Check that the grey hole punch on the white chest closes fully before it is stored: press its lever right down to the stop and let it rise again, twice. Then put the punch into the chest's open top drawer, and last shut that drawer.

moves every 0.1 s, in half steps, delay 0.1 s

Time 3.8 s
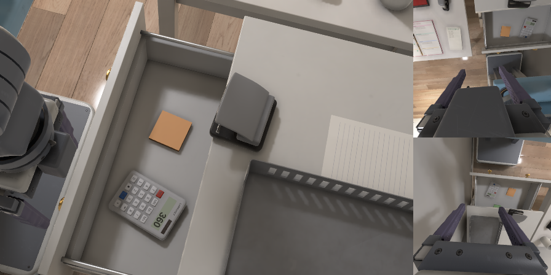C568 R466634287500600500524500597080e394568303 L482636411500600500476500403080e411568393

hold
R509508509501506494500
R524520524499514484500
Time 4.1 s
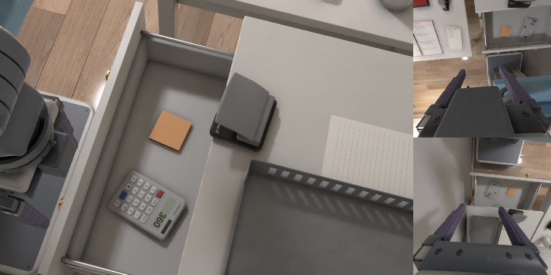C568 R466634287500600500524500597080e394568303 L482636411500600500476500403080e411568393

R539532538498524475500
R549538547501530470500
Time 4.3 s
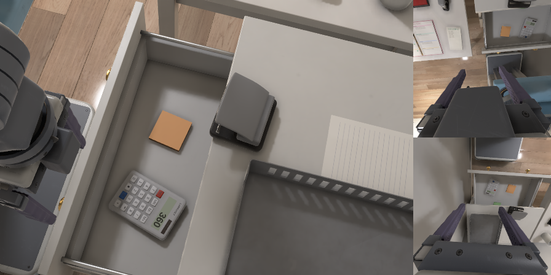C568 R469637291507600499531499595080e392567303 L482636411500600500476500403080e411568393

R553542551504532469500
R552544553508534468497
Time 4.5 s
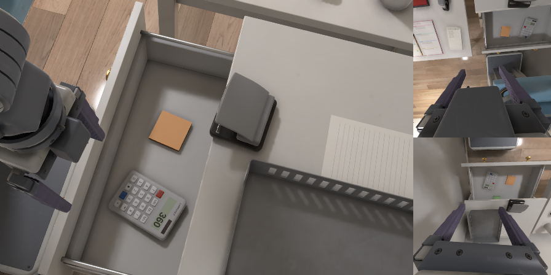C568 R473640295517599498540495592080e391567304 L482636411500600500476500403080e411568393

R552544553511534468500
R552542553514534469489
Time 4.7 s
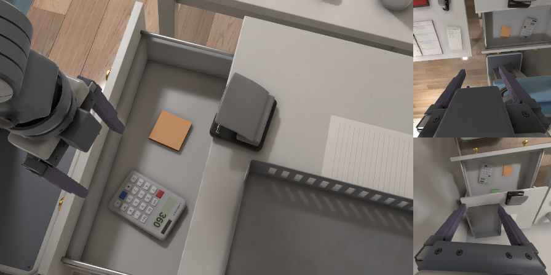C568 R478644299525597499548488587077e390567304 L482636411500600500476500403080e411568393

R551542552518534471500
R551544552522534473489
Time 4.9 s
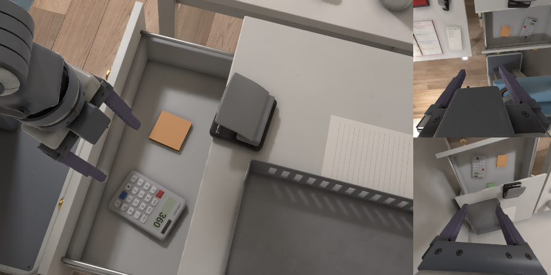C568 R482647303532595500553482583066e390567303 L482636411500600500476500403080e411568393

R549544551523536473500
R547544551524534476489
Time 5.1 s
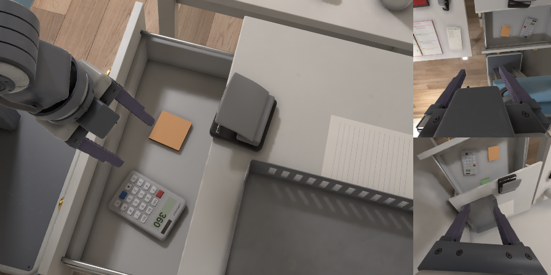C568 R486651307539592502560473575055e391567303 L482636411500600500476500403080e411568393

R547544551526534477500
R545544550529534480490
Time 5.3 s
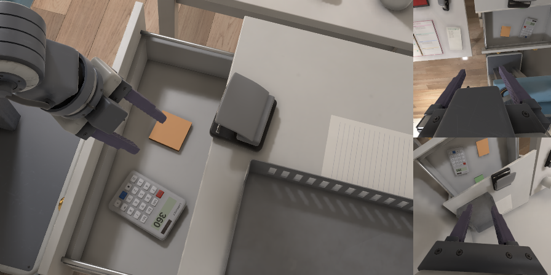C568 R491656313548588504566461564044e395568304 L482636411500600500476500403080e411568393

R545544550531532481500
R543542549533532482489
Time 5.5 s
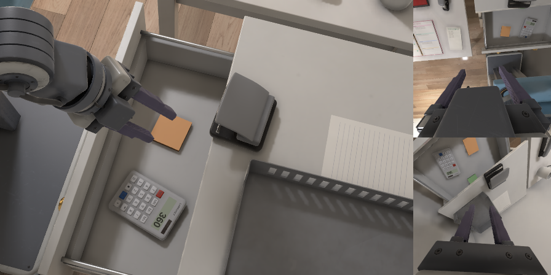C568 R495659317553584507570452553034e399568304 L482636411500600500476500403080e411568393

R543542549533532482500
R542542548534530485490
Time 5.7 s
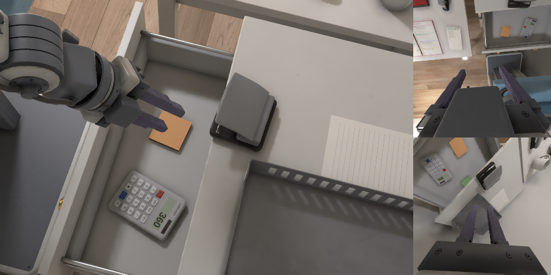C568 R498662320557582509571445545023e401568305 L482636411500600500476500403080e411568393

R542544548535530486500
R542544546535530486487
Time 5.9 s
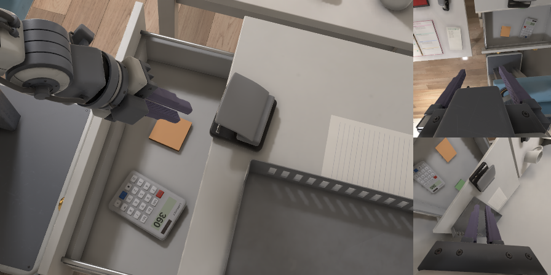C568 R502666324562578512572438532013e406569306 L482636411500600500476500403080e411568393

R543546549534532483500
R547548551531534481500
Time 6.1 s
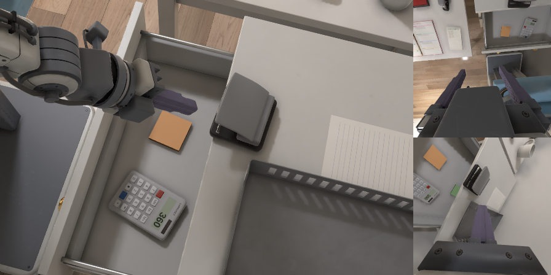C568 R506671329567573514571431515000e415571309 L482636411500600500476500403080e411568393

R549552551523536480500
R550554548513538477500
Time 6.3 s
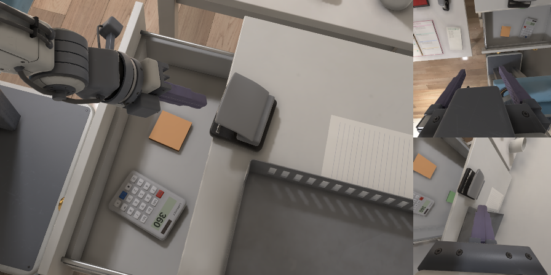C568 R511675334573568512568427502000e422574313 L482636411500600500476500403080e411568393

R549554543502540477500
R545552536493540477500
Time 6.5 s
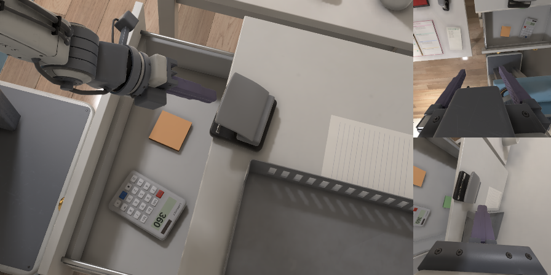C568 R514679337577564507564423495000e426576316 L482636411500600500476500403080e411568393

R540550532489540477500
R536546528484540477500
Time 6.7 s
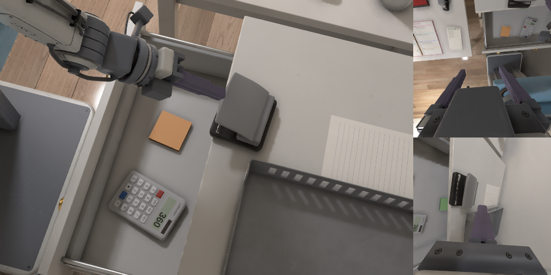C568 R519685341582557493556418488000e435584328 L482636411500600500476500403080e411568393

R531540523485538480500
R524534520486534482500
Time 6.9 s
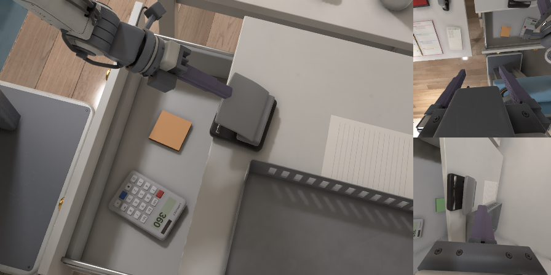C568 R522688343584551481549414486000e439591336 L482636411500600500476500403080e411568393

R515522511491524487500
R506512505
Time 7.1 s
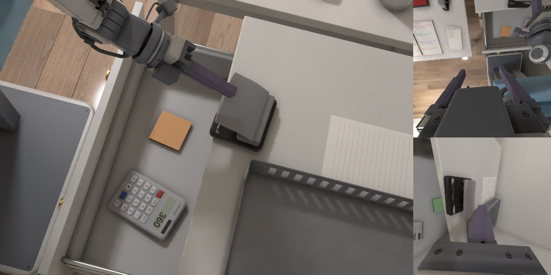C568 R523690344584548474545412485000e441594339 L482636411500600500476500403080e411568393

hold
hold
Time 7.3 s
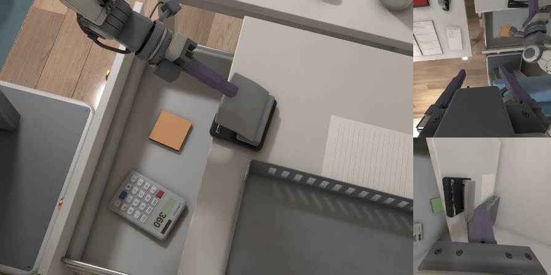C568 R524691344584545470543411485000e442598342 L482636411500600500476500403080e411568393

hold
R502504501
R506524501500502500500
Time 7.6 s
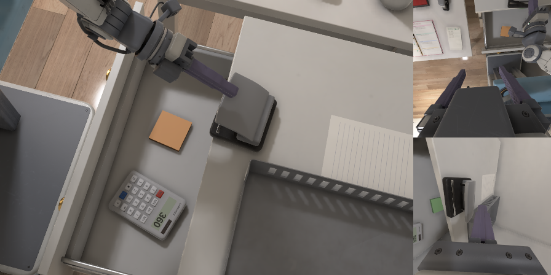C568 R524691344584545470543411485000e442598342 L482636411500600500476500403080e411568393

R509546500
R504562502
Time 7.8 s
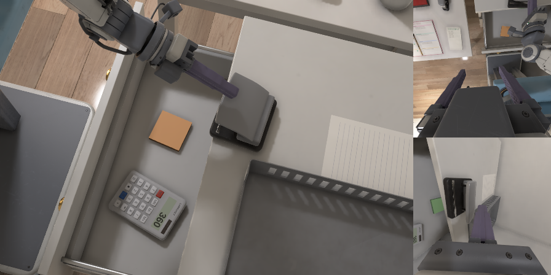C568 R524693345584545470543411485000e443599343 L482636411500600500476500403080e411568393

R495564502
R489554504
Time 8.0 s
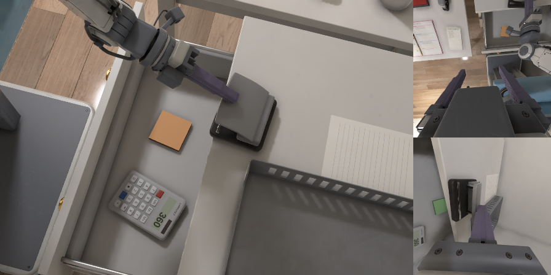C568 R524699345584545469542411485000e446604345 L482636411500600500476500403080e411567393

R492548503
R495542502
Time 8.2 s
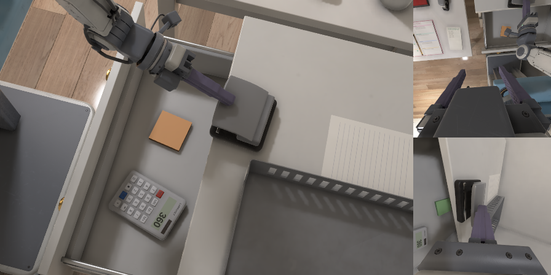C568 R523702345584544469541410485000e447607347 L482636411500600500476500403080e411567393

R495540502
R495540502
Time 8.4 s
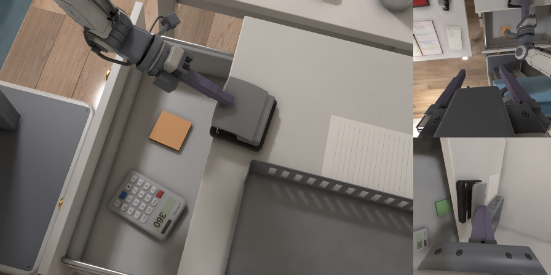C568 R523702345585542469539409485000e447608348 L482636411500600500476500403080e411567393

hold
hold
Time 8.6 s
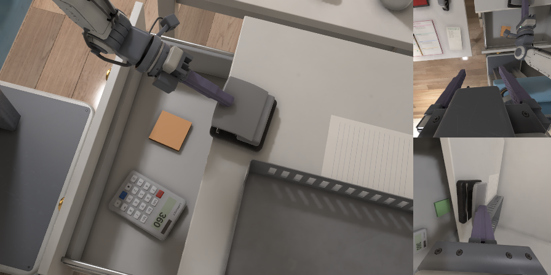C568 R523703345586541468538409485000e447609348 L482636411500600500476500403080e411567393

hold
R503510499
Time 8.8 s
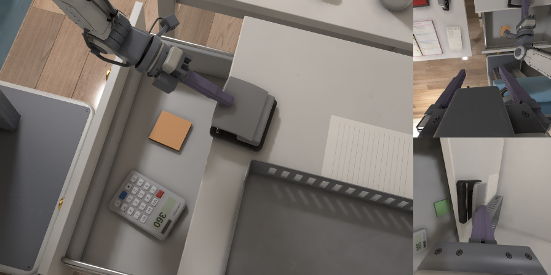C568 R523703345586540468538408486000e447609348 L482636411500600500476500403080e411567393

R509484495
R513458495
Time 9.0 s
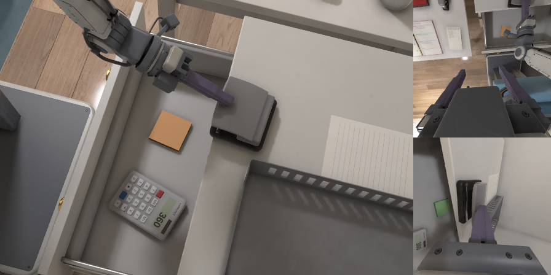C568 R523702345585543468540409485000e447607347 L482636411500600500476500403080e411568393

R513442495
R508456497
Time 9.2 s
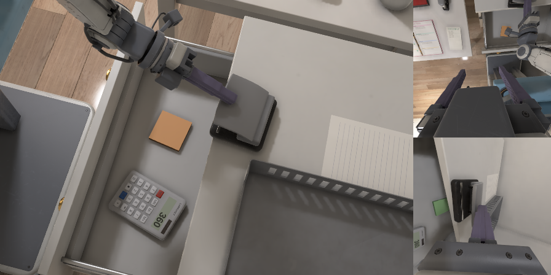C568 R525698345584544469541410485000e446605346 L482636411500600500476500403080e411568393

R502476501
R500510500
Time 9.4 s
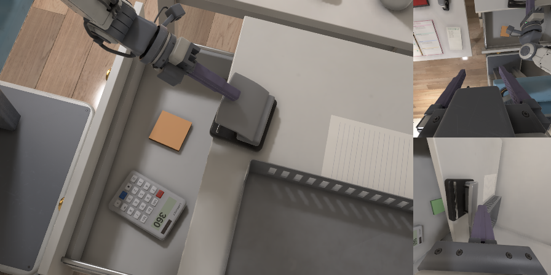C568 R525694345584545469542411485000e444601343 L482636411500600500476500403080e411568393

R497538501502500501500
R492552503
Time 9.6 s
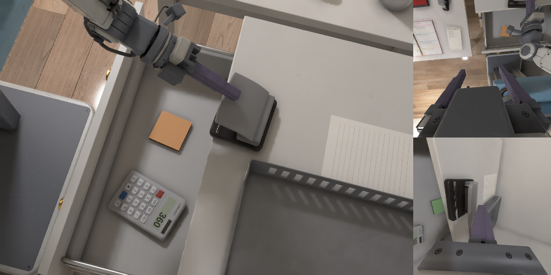C568 R525697345584545469543411485000e445602344 L482636411500600500476500403080e411568393

R489554504
R489550504
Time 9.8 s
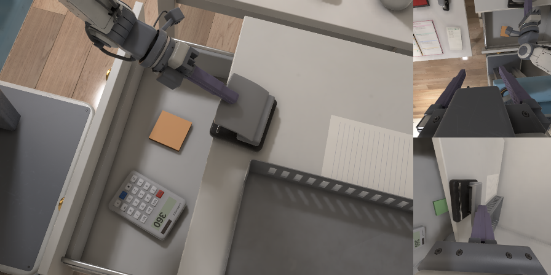C568 R524699345584545469542411484000e446604345 L482636411500600500476500403080e411568393

R493542501
R495538502
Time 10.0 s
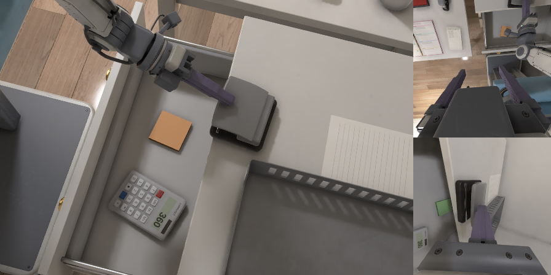C568 R524702345584544469541410484000e447606346 L482636411500600500476500403080e411567393

R495540502
R495540502
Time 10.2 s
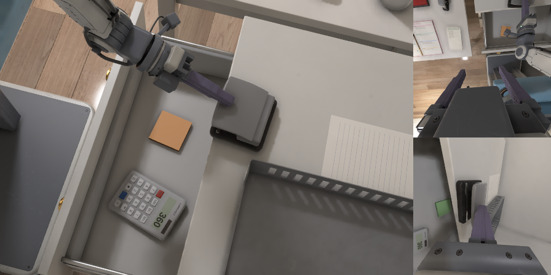C568 R523702345585542469539409485000e447608347 L482636411500600500476500403080e411567393

hold
hold
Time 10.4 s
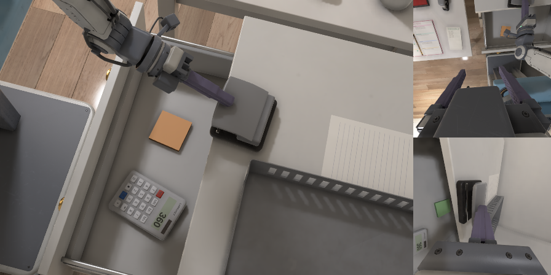C568 R523703345586541469538409485000e447609348 L482636411500600500476500403080e411567393

hold
R503508499
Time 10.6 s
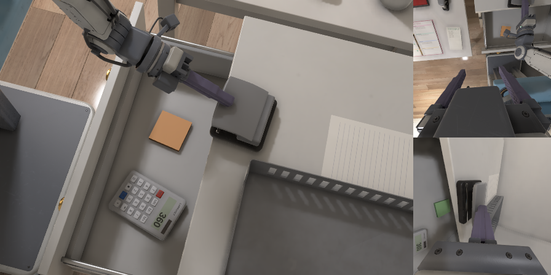C568 R523703345586541469538409485000e447609348 L482636411500600500476500403080e411567393

R508478497
R504452497500500504500
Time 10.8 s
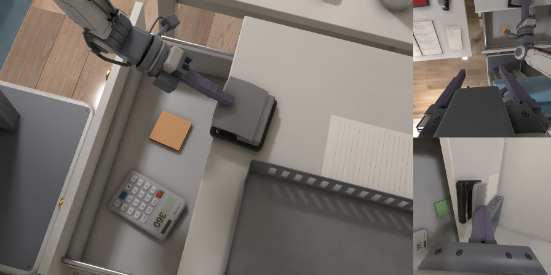C568 R524702345585543469540410485000e447607347 L482636411500600500476500403080e411568393

R492438503497500492500
R463462514494500484500
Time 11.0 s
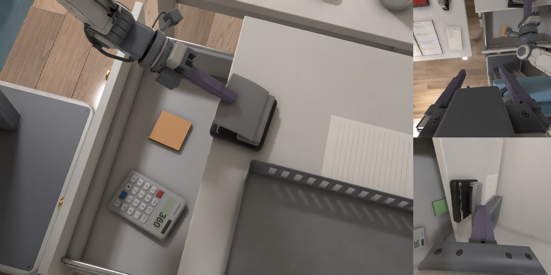C568 R524698345585543469540409485000e446605346 L482636411500600500476500403080e411568393

R443486522491498476500
R449516518491500476500 L500500500
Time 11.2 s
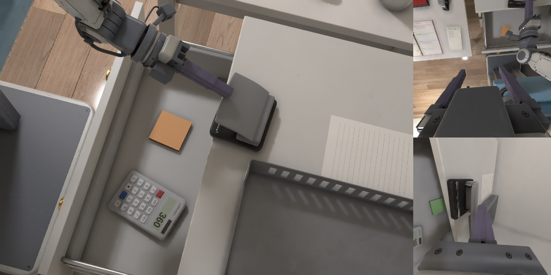C568 R519694347588536468533407487000e443604349 L482636411500600500476500403080e411568393

R465530513492500479500
R482526505496500485500
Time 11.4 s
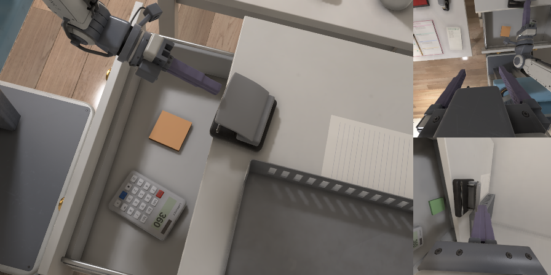C568 R516697348590529467527404490000e442608353 L482636411500600500476500403080e411568393

R492514503497500492540
R497504501499500497540
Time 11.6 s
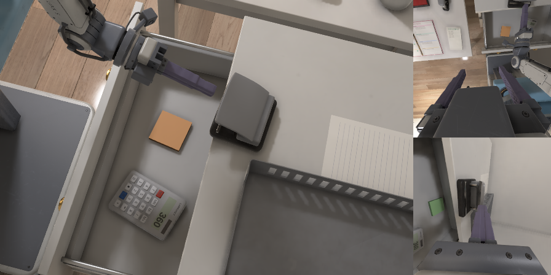C568 R515698348591525467524403491007e443611355 L482636411500600500476500403080e411568393

R500500500500500500539
hold
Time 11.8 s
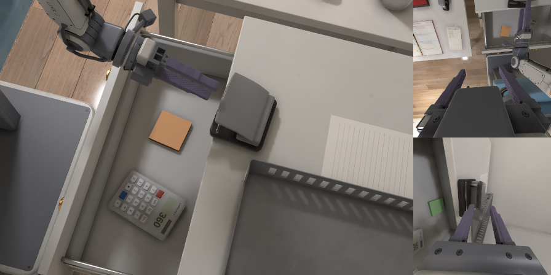C568 R515698348591525467524403491046e443612355 L482636411500600500476500403080e411568393

hold
hold
R519506493
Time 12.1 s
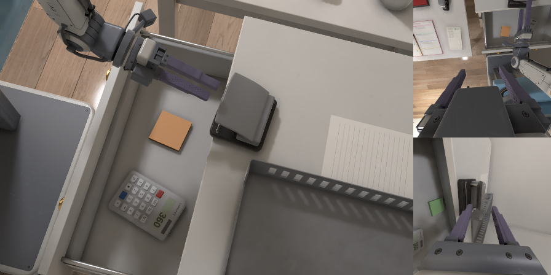C568 R515698348591525467524403491046e443611355 L482636411500600500476500403080e411568393

R537510486498500499500
R553516481
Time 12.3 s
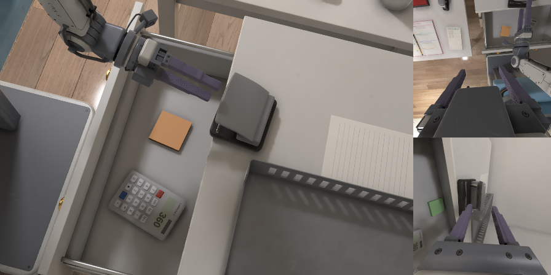C568 R517699347591525467524403491046e445612354 L482636411500600500476500403080e411568393

R556516480
R553514481
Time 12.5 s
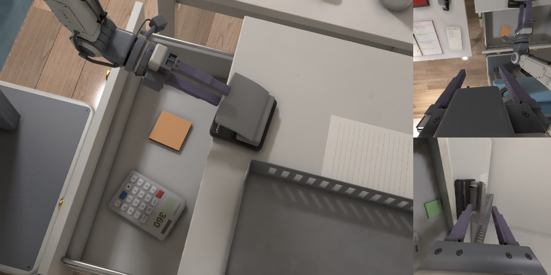C568 R522700345591525466523403492046e448615352 L482636411500600500476500403080e411568393

R545514484
R530510488
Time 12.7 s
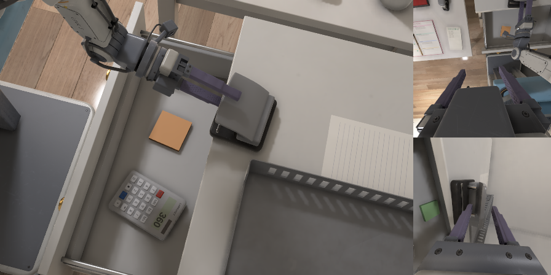C568 R527702344591525466523403492046e450616351 L482636411500600500476500403080e411568393

hold
hold
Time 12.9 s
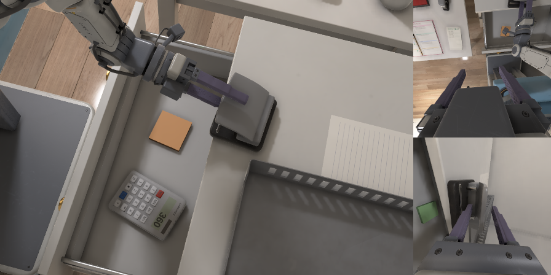C568 R528702343591525467523403492046e451617350 L482636411500600500476500403080e411568393

R500500500500498500460
R500500500500498500460
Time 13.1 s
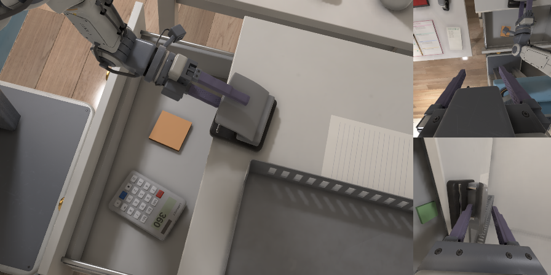C568 R528702343591525467523403492043e451617350 L482636411500600500476500403080e411568393

R500500500500500500460
R500500500500500500488
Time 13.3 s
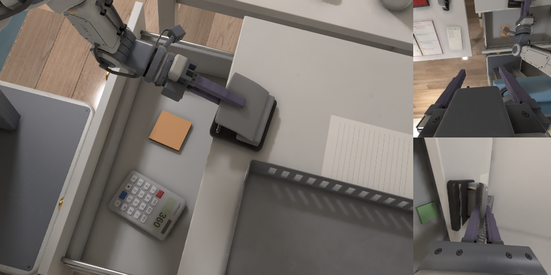C568 R529702343591525467524403492009e451617349 L482636411500600500476500403080e411568393

hold
hold
R499486502
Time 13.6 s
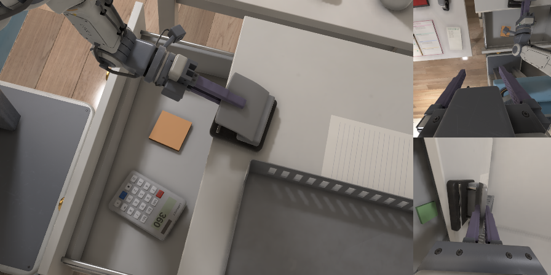C568 R529702343591525467524403492009e451617349 L482636411500600500476500403080e411568393

R499472502
R500458500
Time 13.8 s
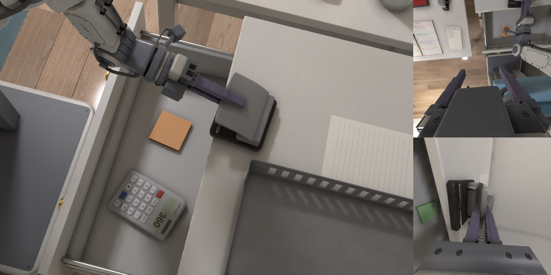C568 R528701343591526467524403492009e451615349 L482636411500600500476500403080e411568393

R500458500
R500470500
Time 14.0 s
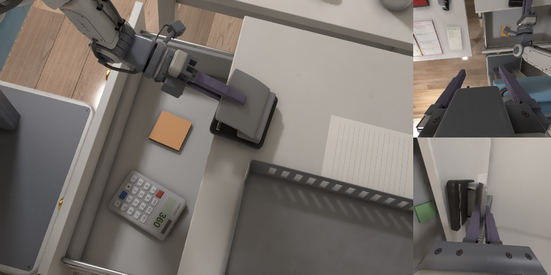C568 R528698343591526467524403492009e450614349 L482636411500600500476500403080e411568393

R500482500
R500492500499500497500
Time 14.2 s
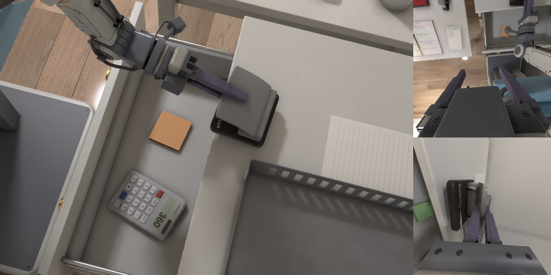C568 R528696343591526467524403492009e449611348 L482636411500600500476500403080e411568393

hold
hold
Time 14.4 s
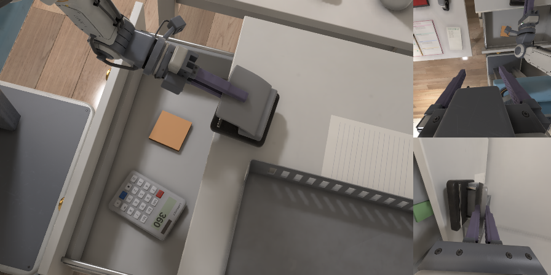C568 R528695343591525467524403492009e449611348 L482636411500600500476500403080e411568393

hold
R480492515502488501500
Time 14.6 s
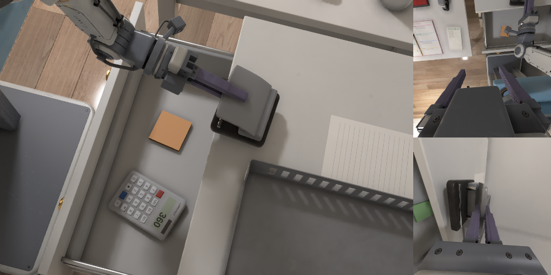C568 R528695343591525467524403492009e449611348 L482636411500600500476500403080e411568393

R460488530503476504500
R438480542502464505500
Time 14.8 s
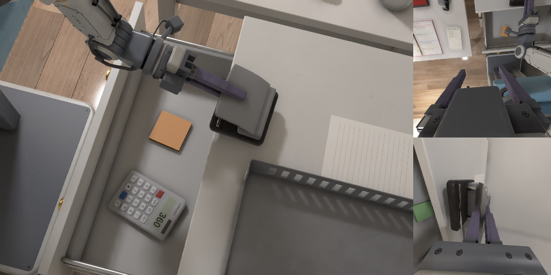C568 R527695344592526470524403492009e449611348 L482636411500600500476500403080e411568393

R431480549501460507500
R427482552501456507500
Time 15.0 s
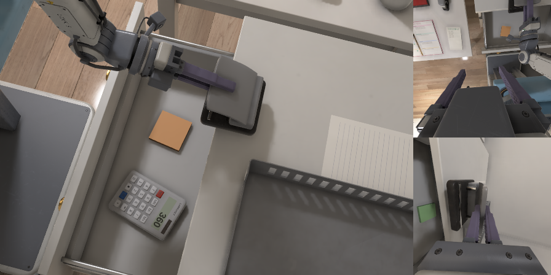C568 R522693348594528481527404494009e446606347 L482636411500600500476500403080e411568393

R424486553500454509500
R424498555498454508500
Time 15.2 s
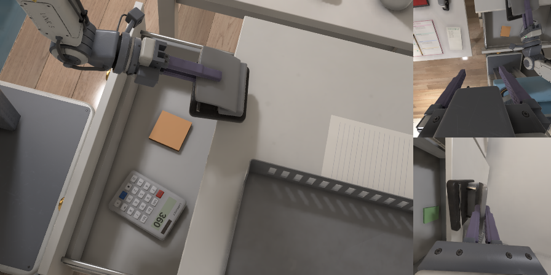C568 R514692354595531497531405499009e442600346 L482636411500600500476500403080e411568393

R422514554498454508500
R426534554498454508500
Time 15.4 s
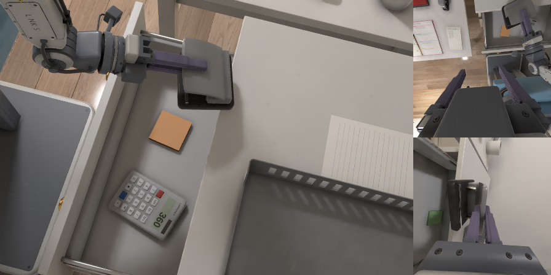C568 R507692359594533510533406504009e440598346 L482636411500600500476500403080e411568393

R432552550498454508500
R449568543498454510500
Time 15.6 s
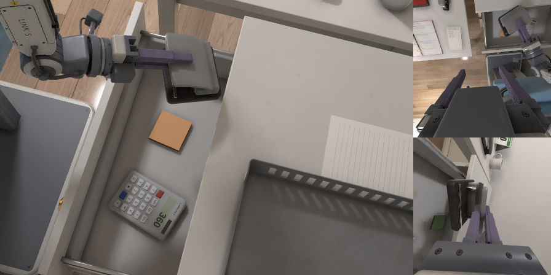C568 R502695362592535520534406507009e440599346 L482636411500600500476500403080e411568393

R468582536495454511500
R493590523494454513500
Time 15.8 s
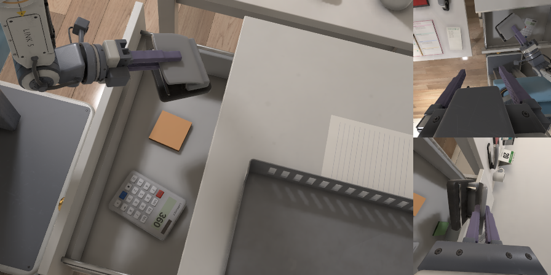C568 R497703367585539535536408515009e445605346 L482636411500600500476500403080e411568393

R515594516491456514500
R535592505492458512500
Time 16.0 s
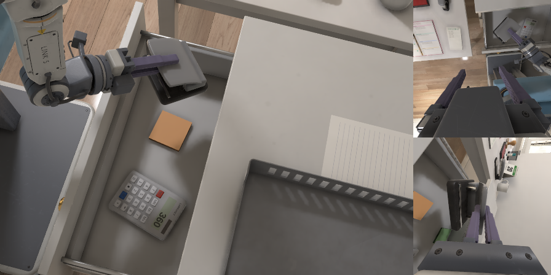C568 R498711369578543545538410522009e452610343 L482636411500600500476500403080e411568393

R547590498494460508500
R557588491496464503500
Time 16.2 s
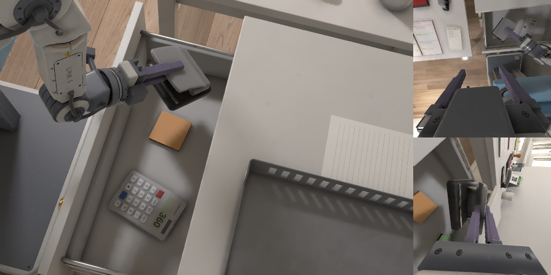C568 R501719369571547553538412528009e459616336 L482636411500600500476500403080e411568393

R563586488502468496500
R568584487507474490500
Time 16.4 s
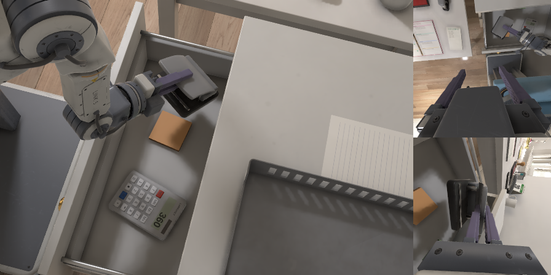C568 R505724369566547558536412531009e462619333 L482636411500600500476500403080e411568393

R568584487514478484500
R559578488517484482500
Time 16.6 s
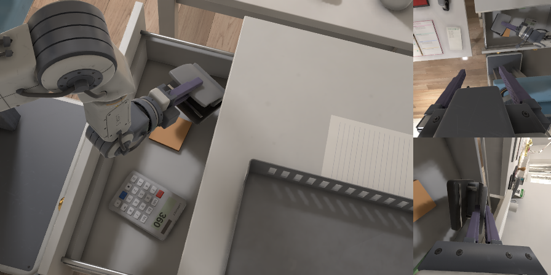C568 R511732368562544565531410531009e467628327 L482636411500600500476500403080e411568393

R549570490520490481500
R535560492518496484500
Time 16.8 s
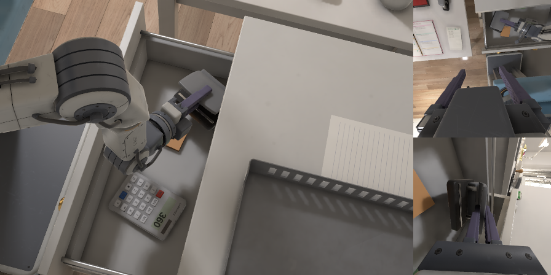C568 R517740367561535571523406526009e472644320 L482636411500600500476500403080e411568393

R525554494515498487500
R518550495511500492500
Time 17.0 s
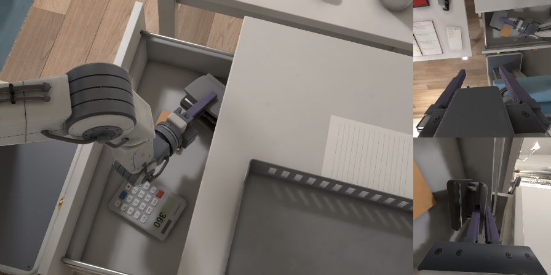C568 R519745366562529573519404522009e473653319 L482636411500600500476500403080e411568393

R511546496508500493500
R505532498
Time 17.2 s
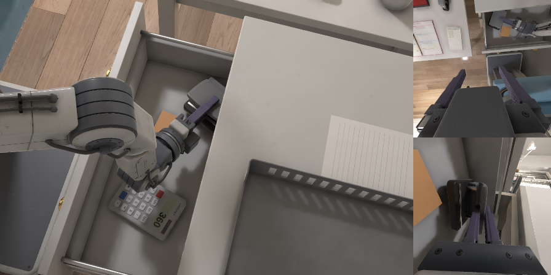C568 R520749366562526574517403520009e472660318 L482636411500600500476500403080e411568393

R503516499
hold
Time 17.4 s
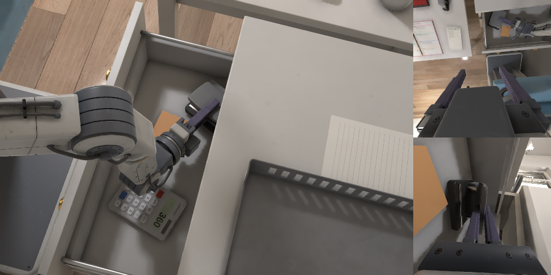C568 R520751366563524574515403519009e472662317 L482636411500600500476500403080e411568393

R501504498499500502500
hold
hold
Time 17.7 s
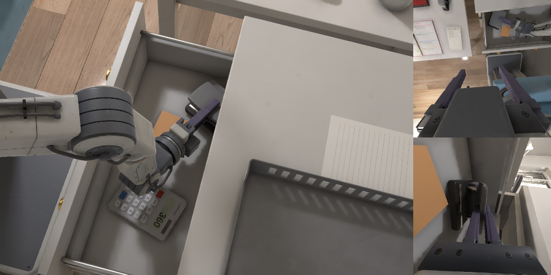C568 R520751366563524574515403519009e472662317 L482636411500600500476500403080e411567393

R500500500500500500500
hold
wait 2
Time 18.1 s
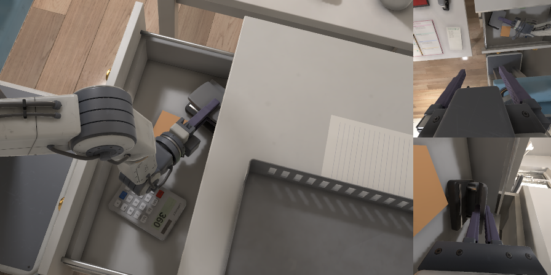C568 R520751366563524574516403519009e472662318 L482636411500600500476500403080e411568393

R500498500
hold
hold
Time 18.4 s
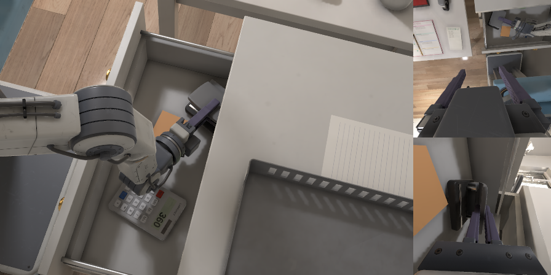C568 R520751366563525574516403519009e472662318 L482636411500600500476500403080e411568393

hold
R500500500500500500536
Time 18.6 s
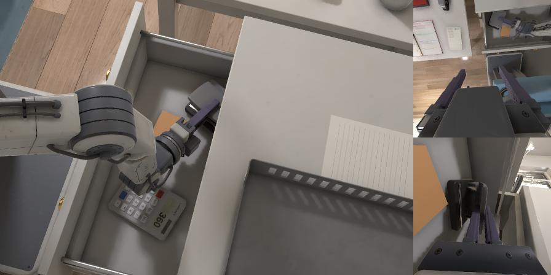C568 R520750366563525574516403519009e472662318 L482636411500600500476500403080e411568393

hold
hold
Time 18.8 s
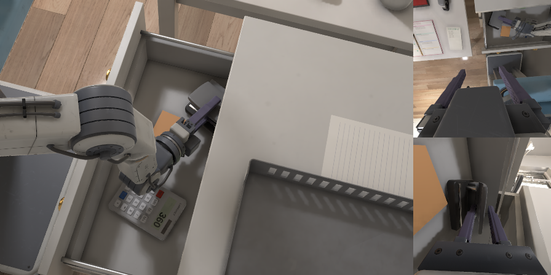C568 R521750366563525574516403519045e472662318 L482636411500600500476500403080e411568393

hold
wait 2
R483494479
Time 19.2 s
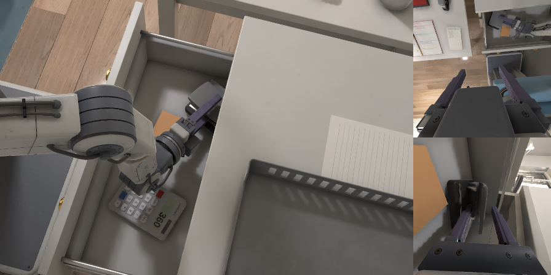C568 R520750366563525574516403519045e472662318 L482636411500600500476500403080e411568393

R467486458
R453474440
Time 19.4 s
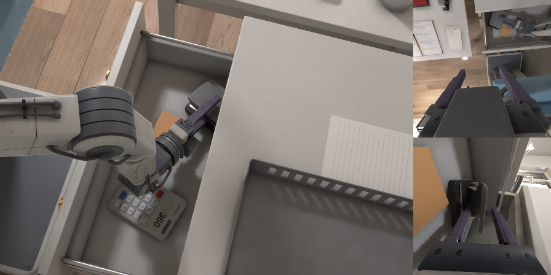C568 R518750363563525574516403519045e472661315 L482636411500600500476500403080e411568393

R451464440498500504500
R466444451490504511500
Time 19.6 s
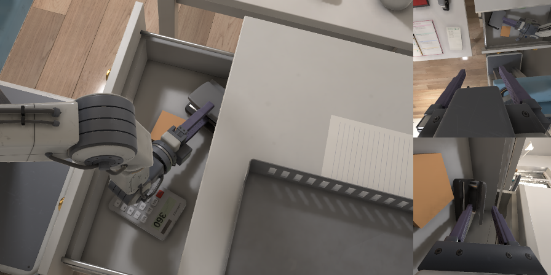C568 R515748359563525574516403519045e473659313 L482636411500600500476500403080e411568393

R482426467480510519500
R486420487473514525500
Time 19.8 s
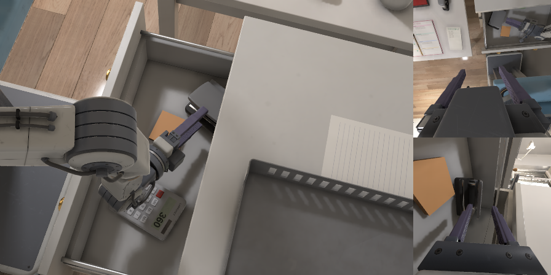C568 R512741354563532571521405523045e474648309 L482636411500600500476500403080e411568393

R479424503469518529490
R459434521470520530500
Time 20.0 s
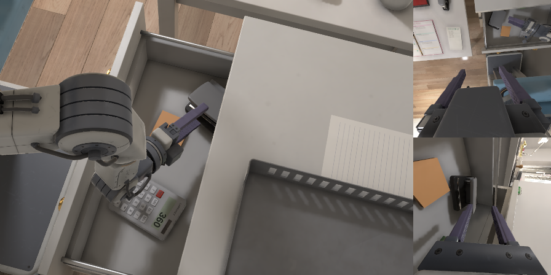C568 R511735354563543564531410531037e472634313 L482636411500600500476500403080e411568393

R442442535470524530487
R416452547475526530500
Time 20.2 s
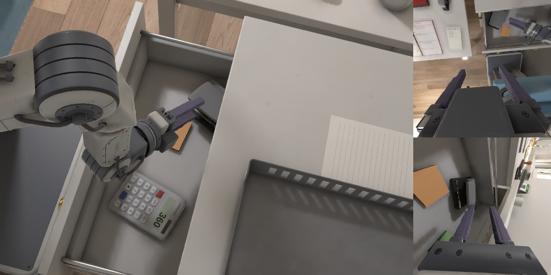C568 R506729357563554556541416536024e467621321 L482636411500600500476500403080e411568393

R400458553478528529487
R385464552480528528500
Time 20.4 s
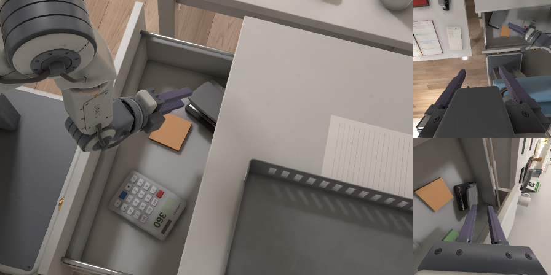C568 R498725361562563547551423538011e459612331 L482636411500600500476500403080e411568393

R380468543480530528489
R383468525481530531500
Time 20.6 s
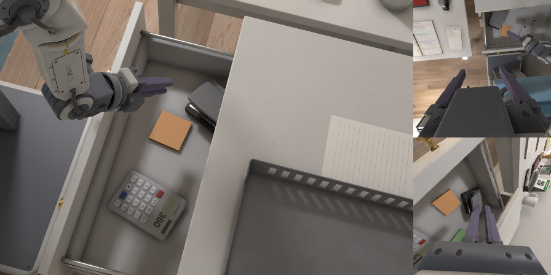C568 R488723366560571538560430537000e449604341 L482636411500600500476500403080e411568393

R389468506480528533500
R400468482481526535500
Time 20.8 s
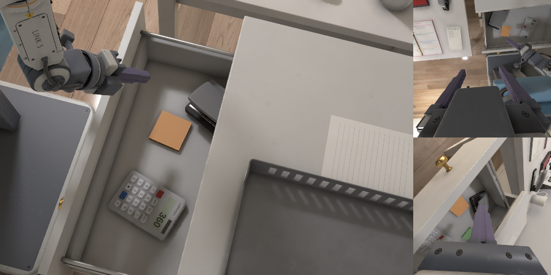C568 R478720367555578528570438536000e439597345 L482636411500600500476500403080e411568393

R410472465482524538500
R421480448484522539500
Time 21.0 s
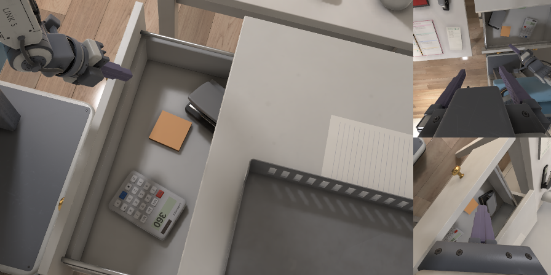C568 R470717364549585520578448533000e432590344 L482636411500600500476500403080e411568393

R428494438485520542500
R428520436487518542500
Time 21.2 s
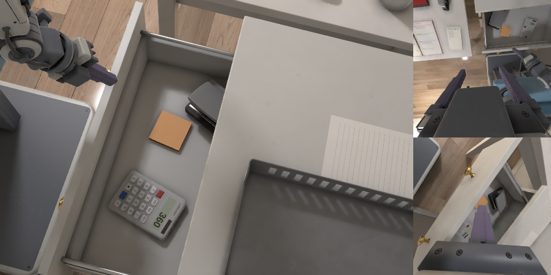C568 R464716359539591513586459530000e428586340 L482636411500600500476500403080e411568393

R430552441488516541500
R437588455491514533500
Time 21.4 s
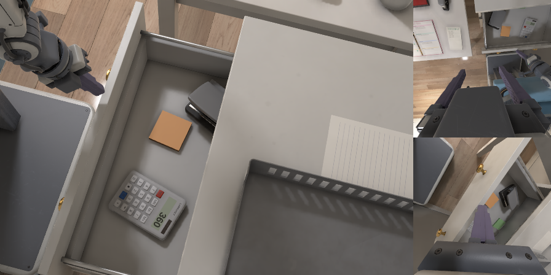C568 R458719354528596508592471527000e430586339 L482636411500600500476500403080e411568393

R448610474493510525500
R463616489495508515500
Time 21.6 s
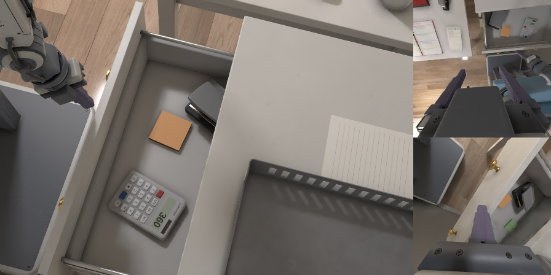C568 R453728351520598505595479524000e435593343 L482636411500600500476500403080e411568393

R478606499498504510500
R502588501499504506500
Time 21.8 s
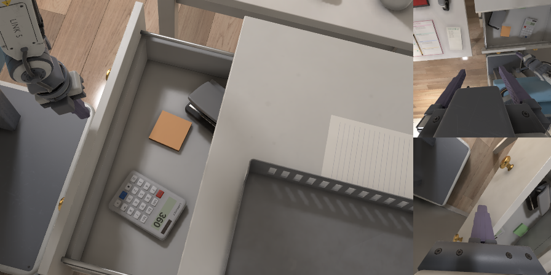C568 R450738351517599504596483523000e441602349 L482636411500600500476500403080e411568393

R518570500
R521542499
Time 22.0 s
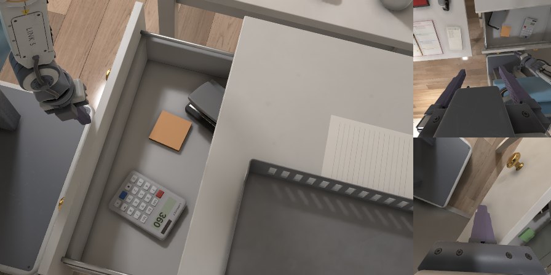C568 R452745351515599503596484522000e445608351 L482636411500600500476500403080e411568393

R512520499
hold
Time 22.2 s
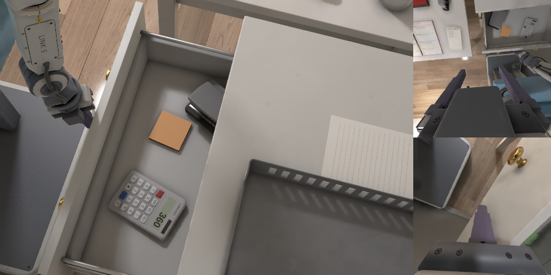C568 R453747350515599503596485522000e446611351 L482636411500600500476500403080e411568393

hold
hold
R520500496501500498500
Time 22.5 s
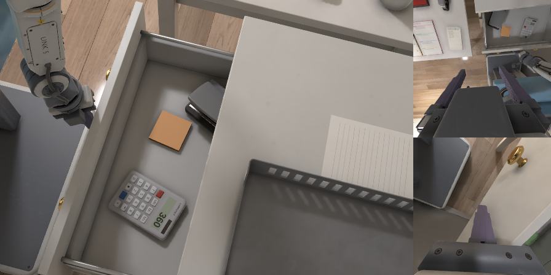C568 R453747350515599503596485522000e447611351 L482636411500600500476500403080e411568393

R540500490500500496500
R568500483501502487500
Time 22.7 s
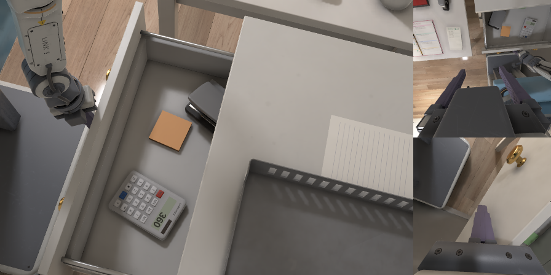C568 R455747350516599504596484522000e447611351 L482636411500600500476500403080e411568393

R587500479503506479500
R622500471505510469500
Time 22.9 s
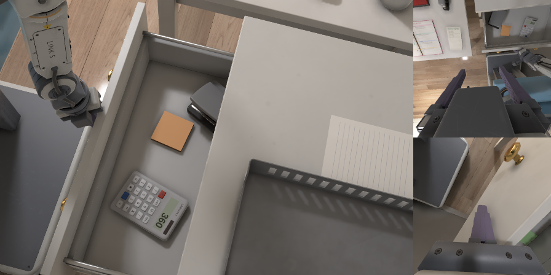C568 R458747349517598504596482522000e449611349 L482636412500600500476500403080e411568393

R637500467505512465500
R645498464507512461500
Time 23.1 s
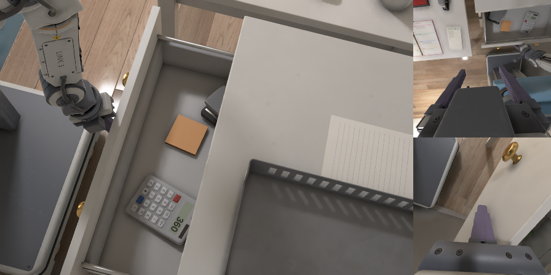C568 R470748346527596505594473519000e454613343 L482636411500600500476500403080e411568393

R648498461506514459500
R648498461506514459500
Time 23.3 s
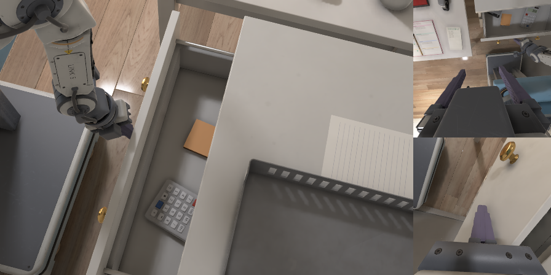C568 R481748344537593507592463515000e457615339 L482636411500600500476500403080e411568393

R648496461503514460500
R646496462503514460500
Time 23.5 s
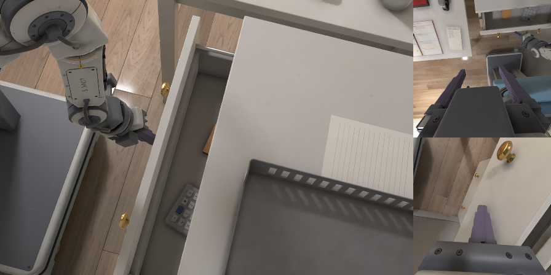C568 R492748341546588507588453512000e461618335 L482636411500600500476500403080e411568393

R639494461503514461500
R620494465503512466500
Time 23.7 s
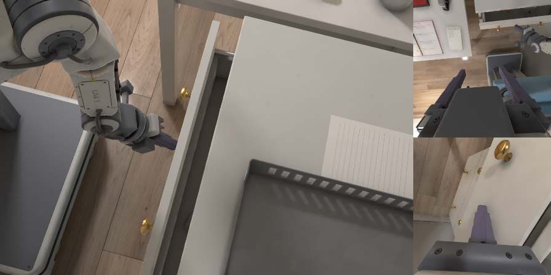C568 R503748338555583506583445509000e463622332 L482636411500600500476500403080e411568393

R595492472501510474500
R563492479500508482500
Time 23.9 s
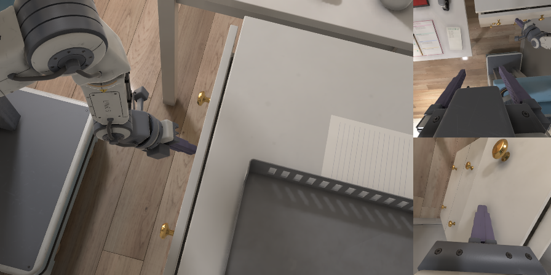C568 R509748337560580506580440507000e465624331 L482636411500600500476500403080e411568393

hold
hold
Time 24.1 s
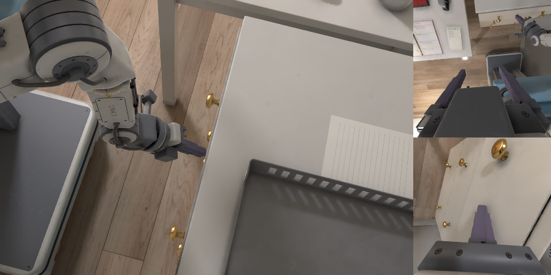C568 R513748336562578505578438506000e466626329 L482636411500600500476500403080e411568393

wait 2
R520490490
R525490489
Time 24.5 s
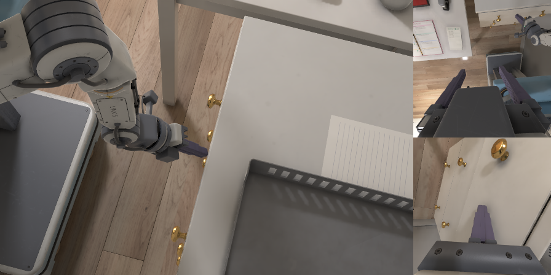C568 R514748336562578505578437506000e466626329 L482636411500600500476500403080e411568393

R528490487
R531490486
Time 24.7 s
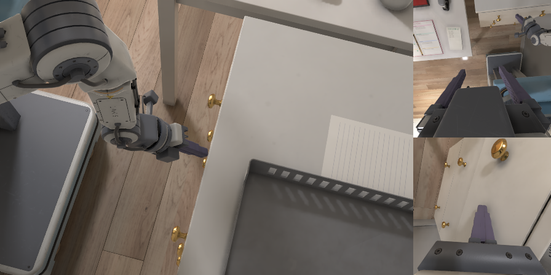C568 R514748336562578505578438506000e466626329 L482636411500600500476500403080e411568393

R531490486
R530490488
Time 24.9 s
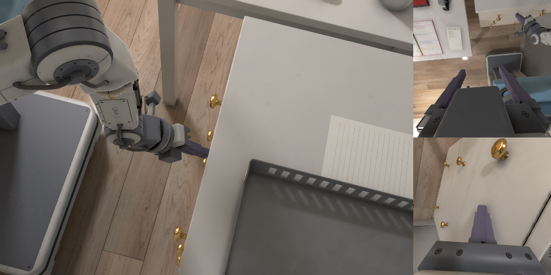C568 R516748335562578505578437506000e466626328 L482636411500600500476500403080e411568393

R530490488
R528490487
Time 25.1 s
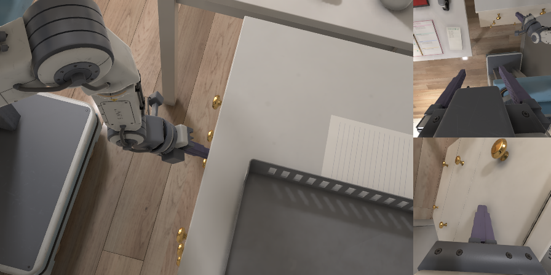C568 R517748335562578505578437506000e467626328 L482636411500600500476500403080e411568393

R533490487
R537490486
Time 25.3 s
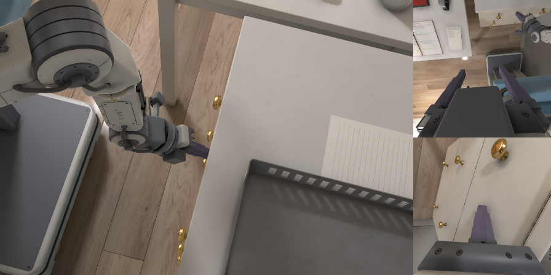C568 R517748335562578505578438506000e467626328 L482636411500600500476500403080e411567393

R500500500500500500500
hold
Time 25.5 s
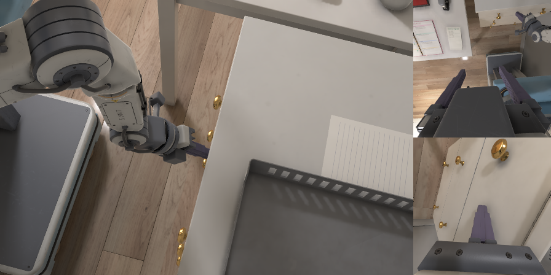C568 R517748335561579506579439506000e467626327 L482636412500600500476500403080e411567393

hold
hold
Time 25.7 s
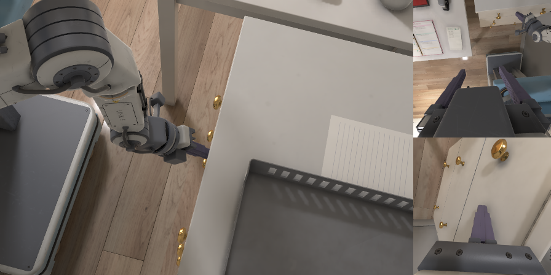C568 R517748335561579506579439506000e467626327 L482636411500600500476500403080e412567392

R501500498
L500500500
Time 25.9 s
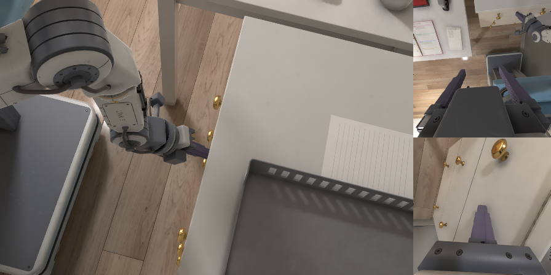C568 R517748335561579506578438507000e467626327 L482636411500600500476500403080e412568392

R488500503
R463500509
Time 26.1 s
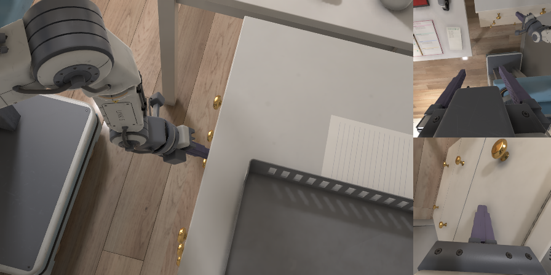C568 R517748335562579506578438506000e467626328 L482636411500600500476500403080e411568393

R435496516
R417486521
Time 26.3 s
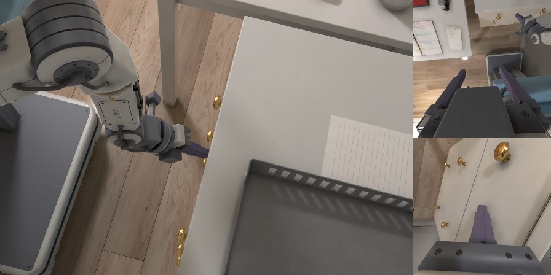C568 R513749336562579506578438506000e466626328 L482636411500600500476500403080e411568393

R410478522
R408474523
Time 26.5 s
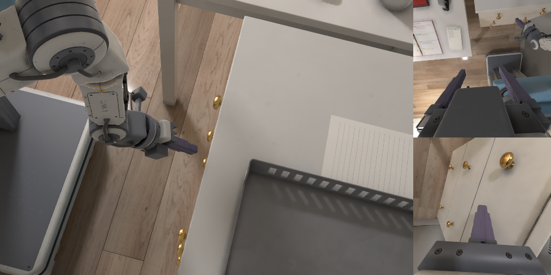C568 R504747338562578506578438506000e463623334 L482636411500600500476500403080e412568393

R417474521500500500528
R431478516
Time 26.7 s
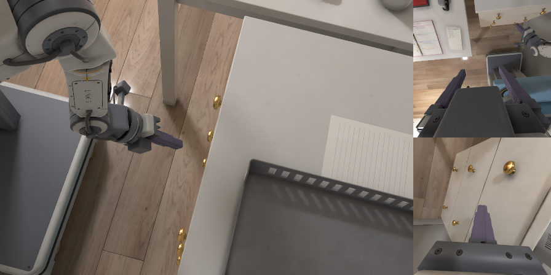C568 R496744340562578506578438506007e461621338 L482636411500600500476500403080e412568393

R453484511500500500540
R475490506500500500540
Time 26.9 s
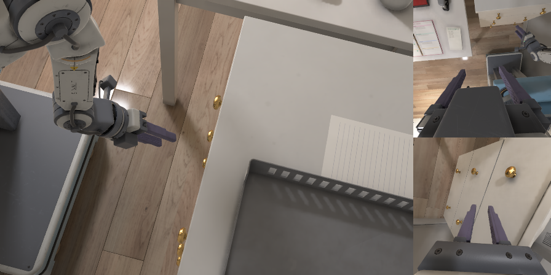C568 R492743341562578506578438506047e458620341 L482636411500600500476500403080e412568393

R489496504500500500533
hold
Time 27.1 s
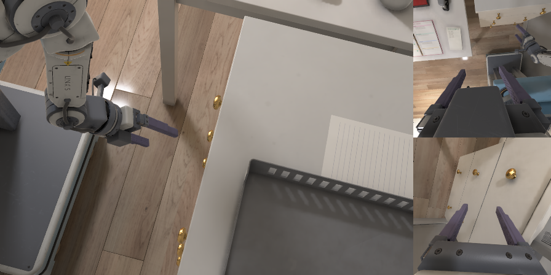C568 R490742342562578506578438506080e458619342 L482636411500600500476500403080e412568393

hold
hold
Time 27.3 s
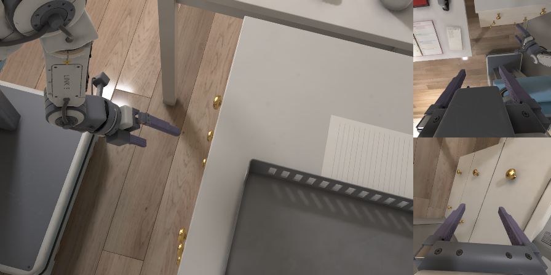C568 R490742342562578506578438506080e458619342 L482636411500600500476500403080e412568393

hold
hold
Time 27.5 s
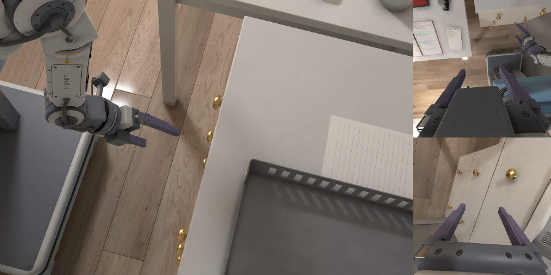C568 R490742342562578506578438506080e458619342 L482636411500600500476500403080e412568393

hold
hold
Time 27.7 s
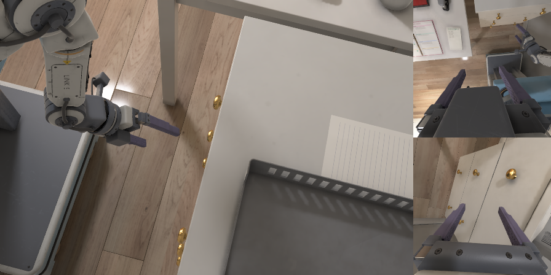C568 R490742342562578506578438506080e458619342 L482636411500600500476500403080e412568393

hold
hold
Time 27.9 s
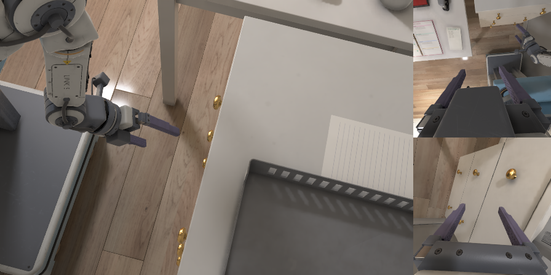C568 R490742342562578506578438506080e458619342 L482636411500600500476500403080e412568393

done
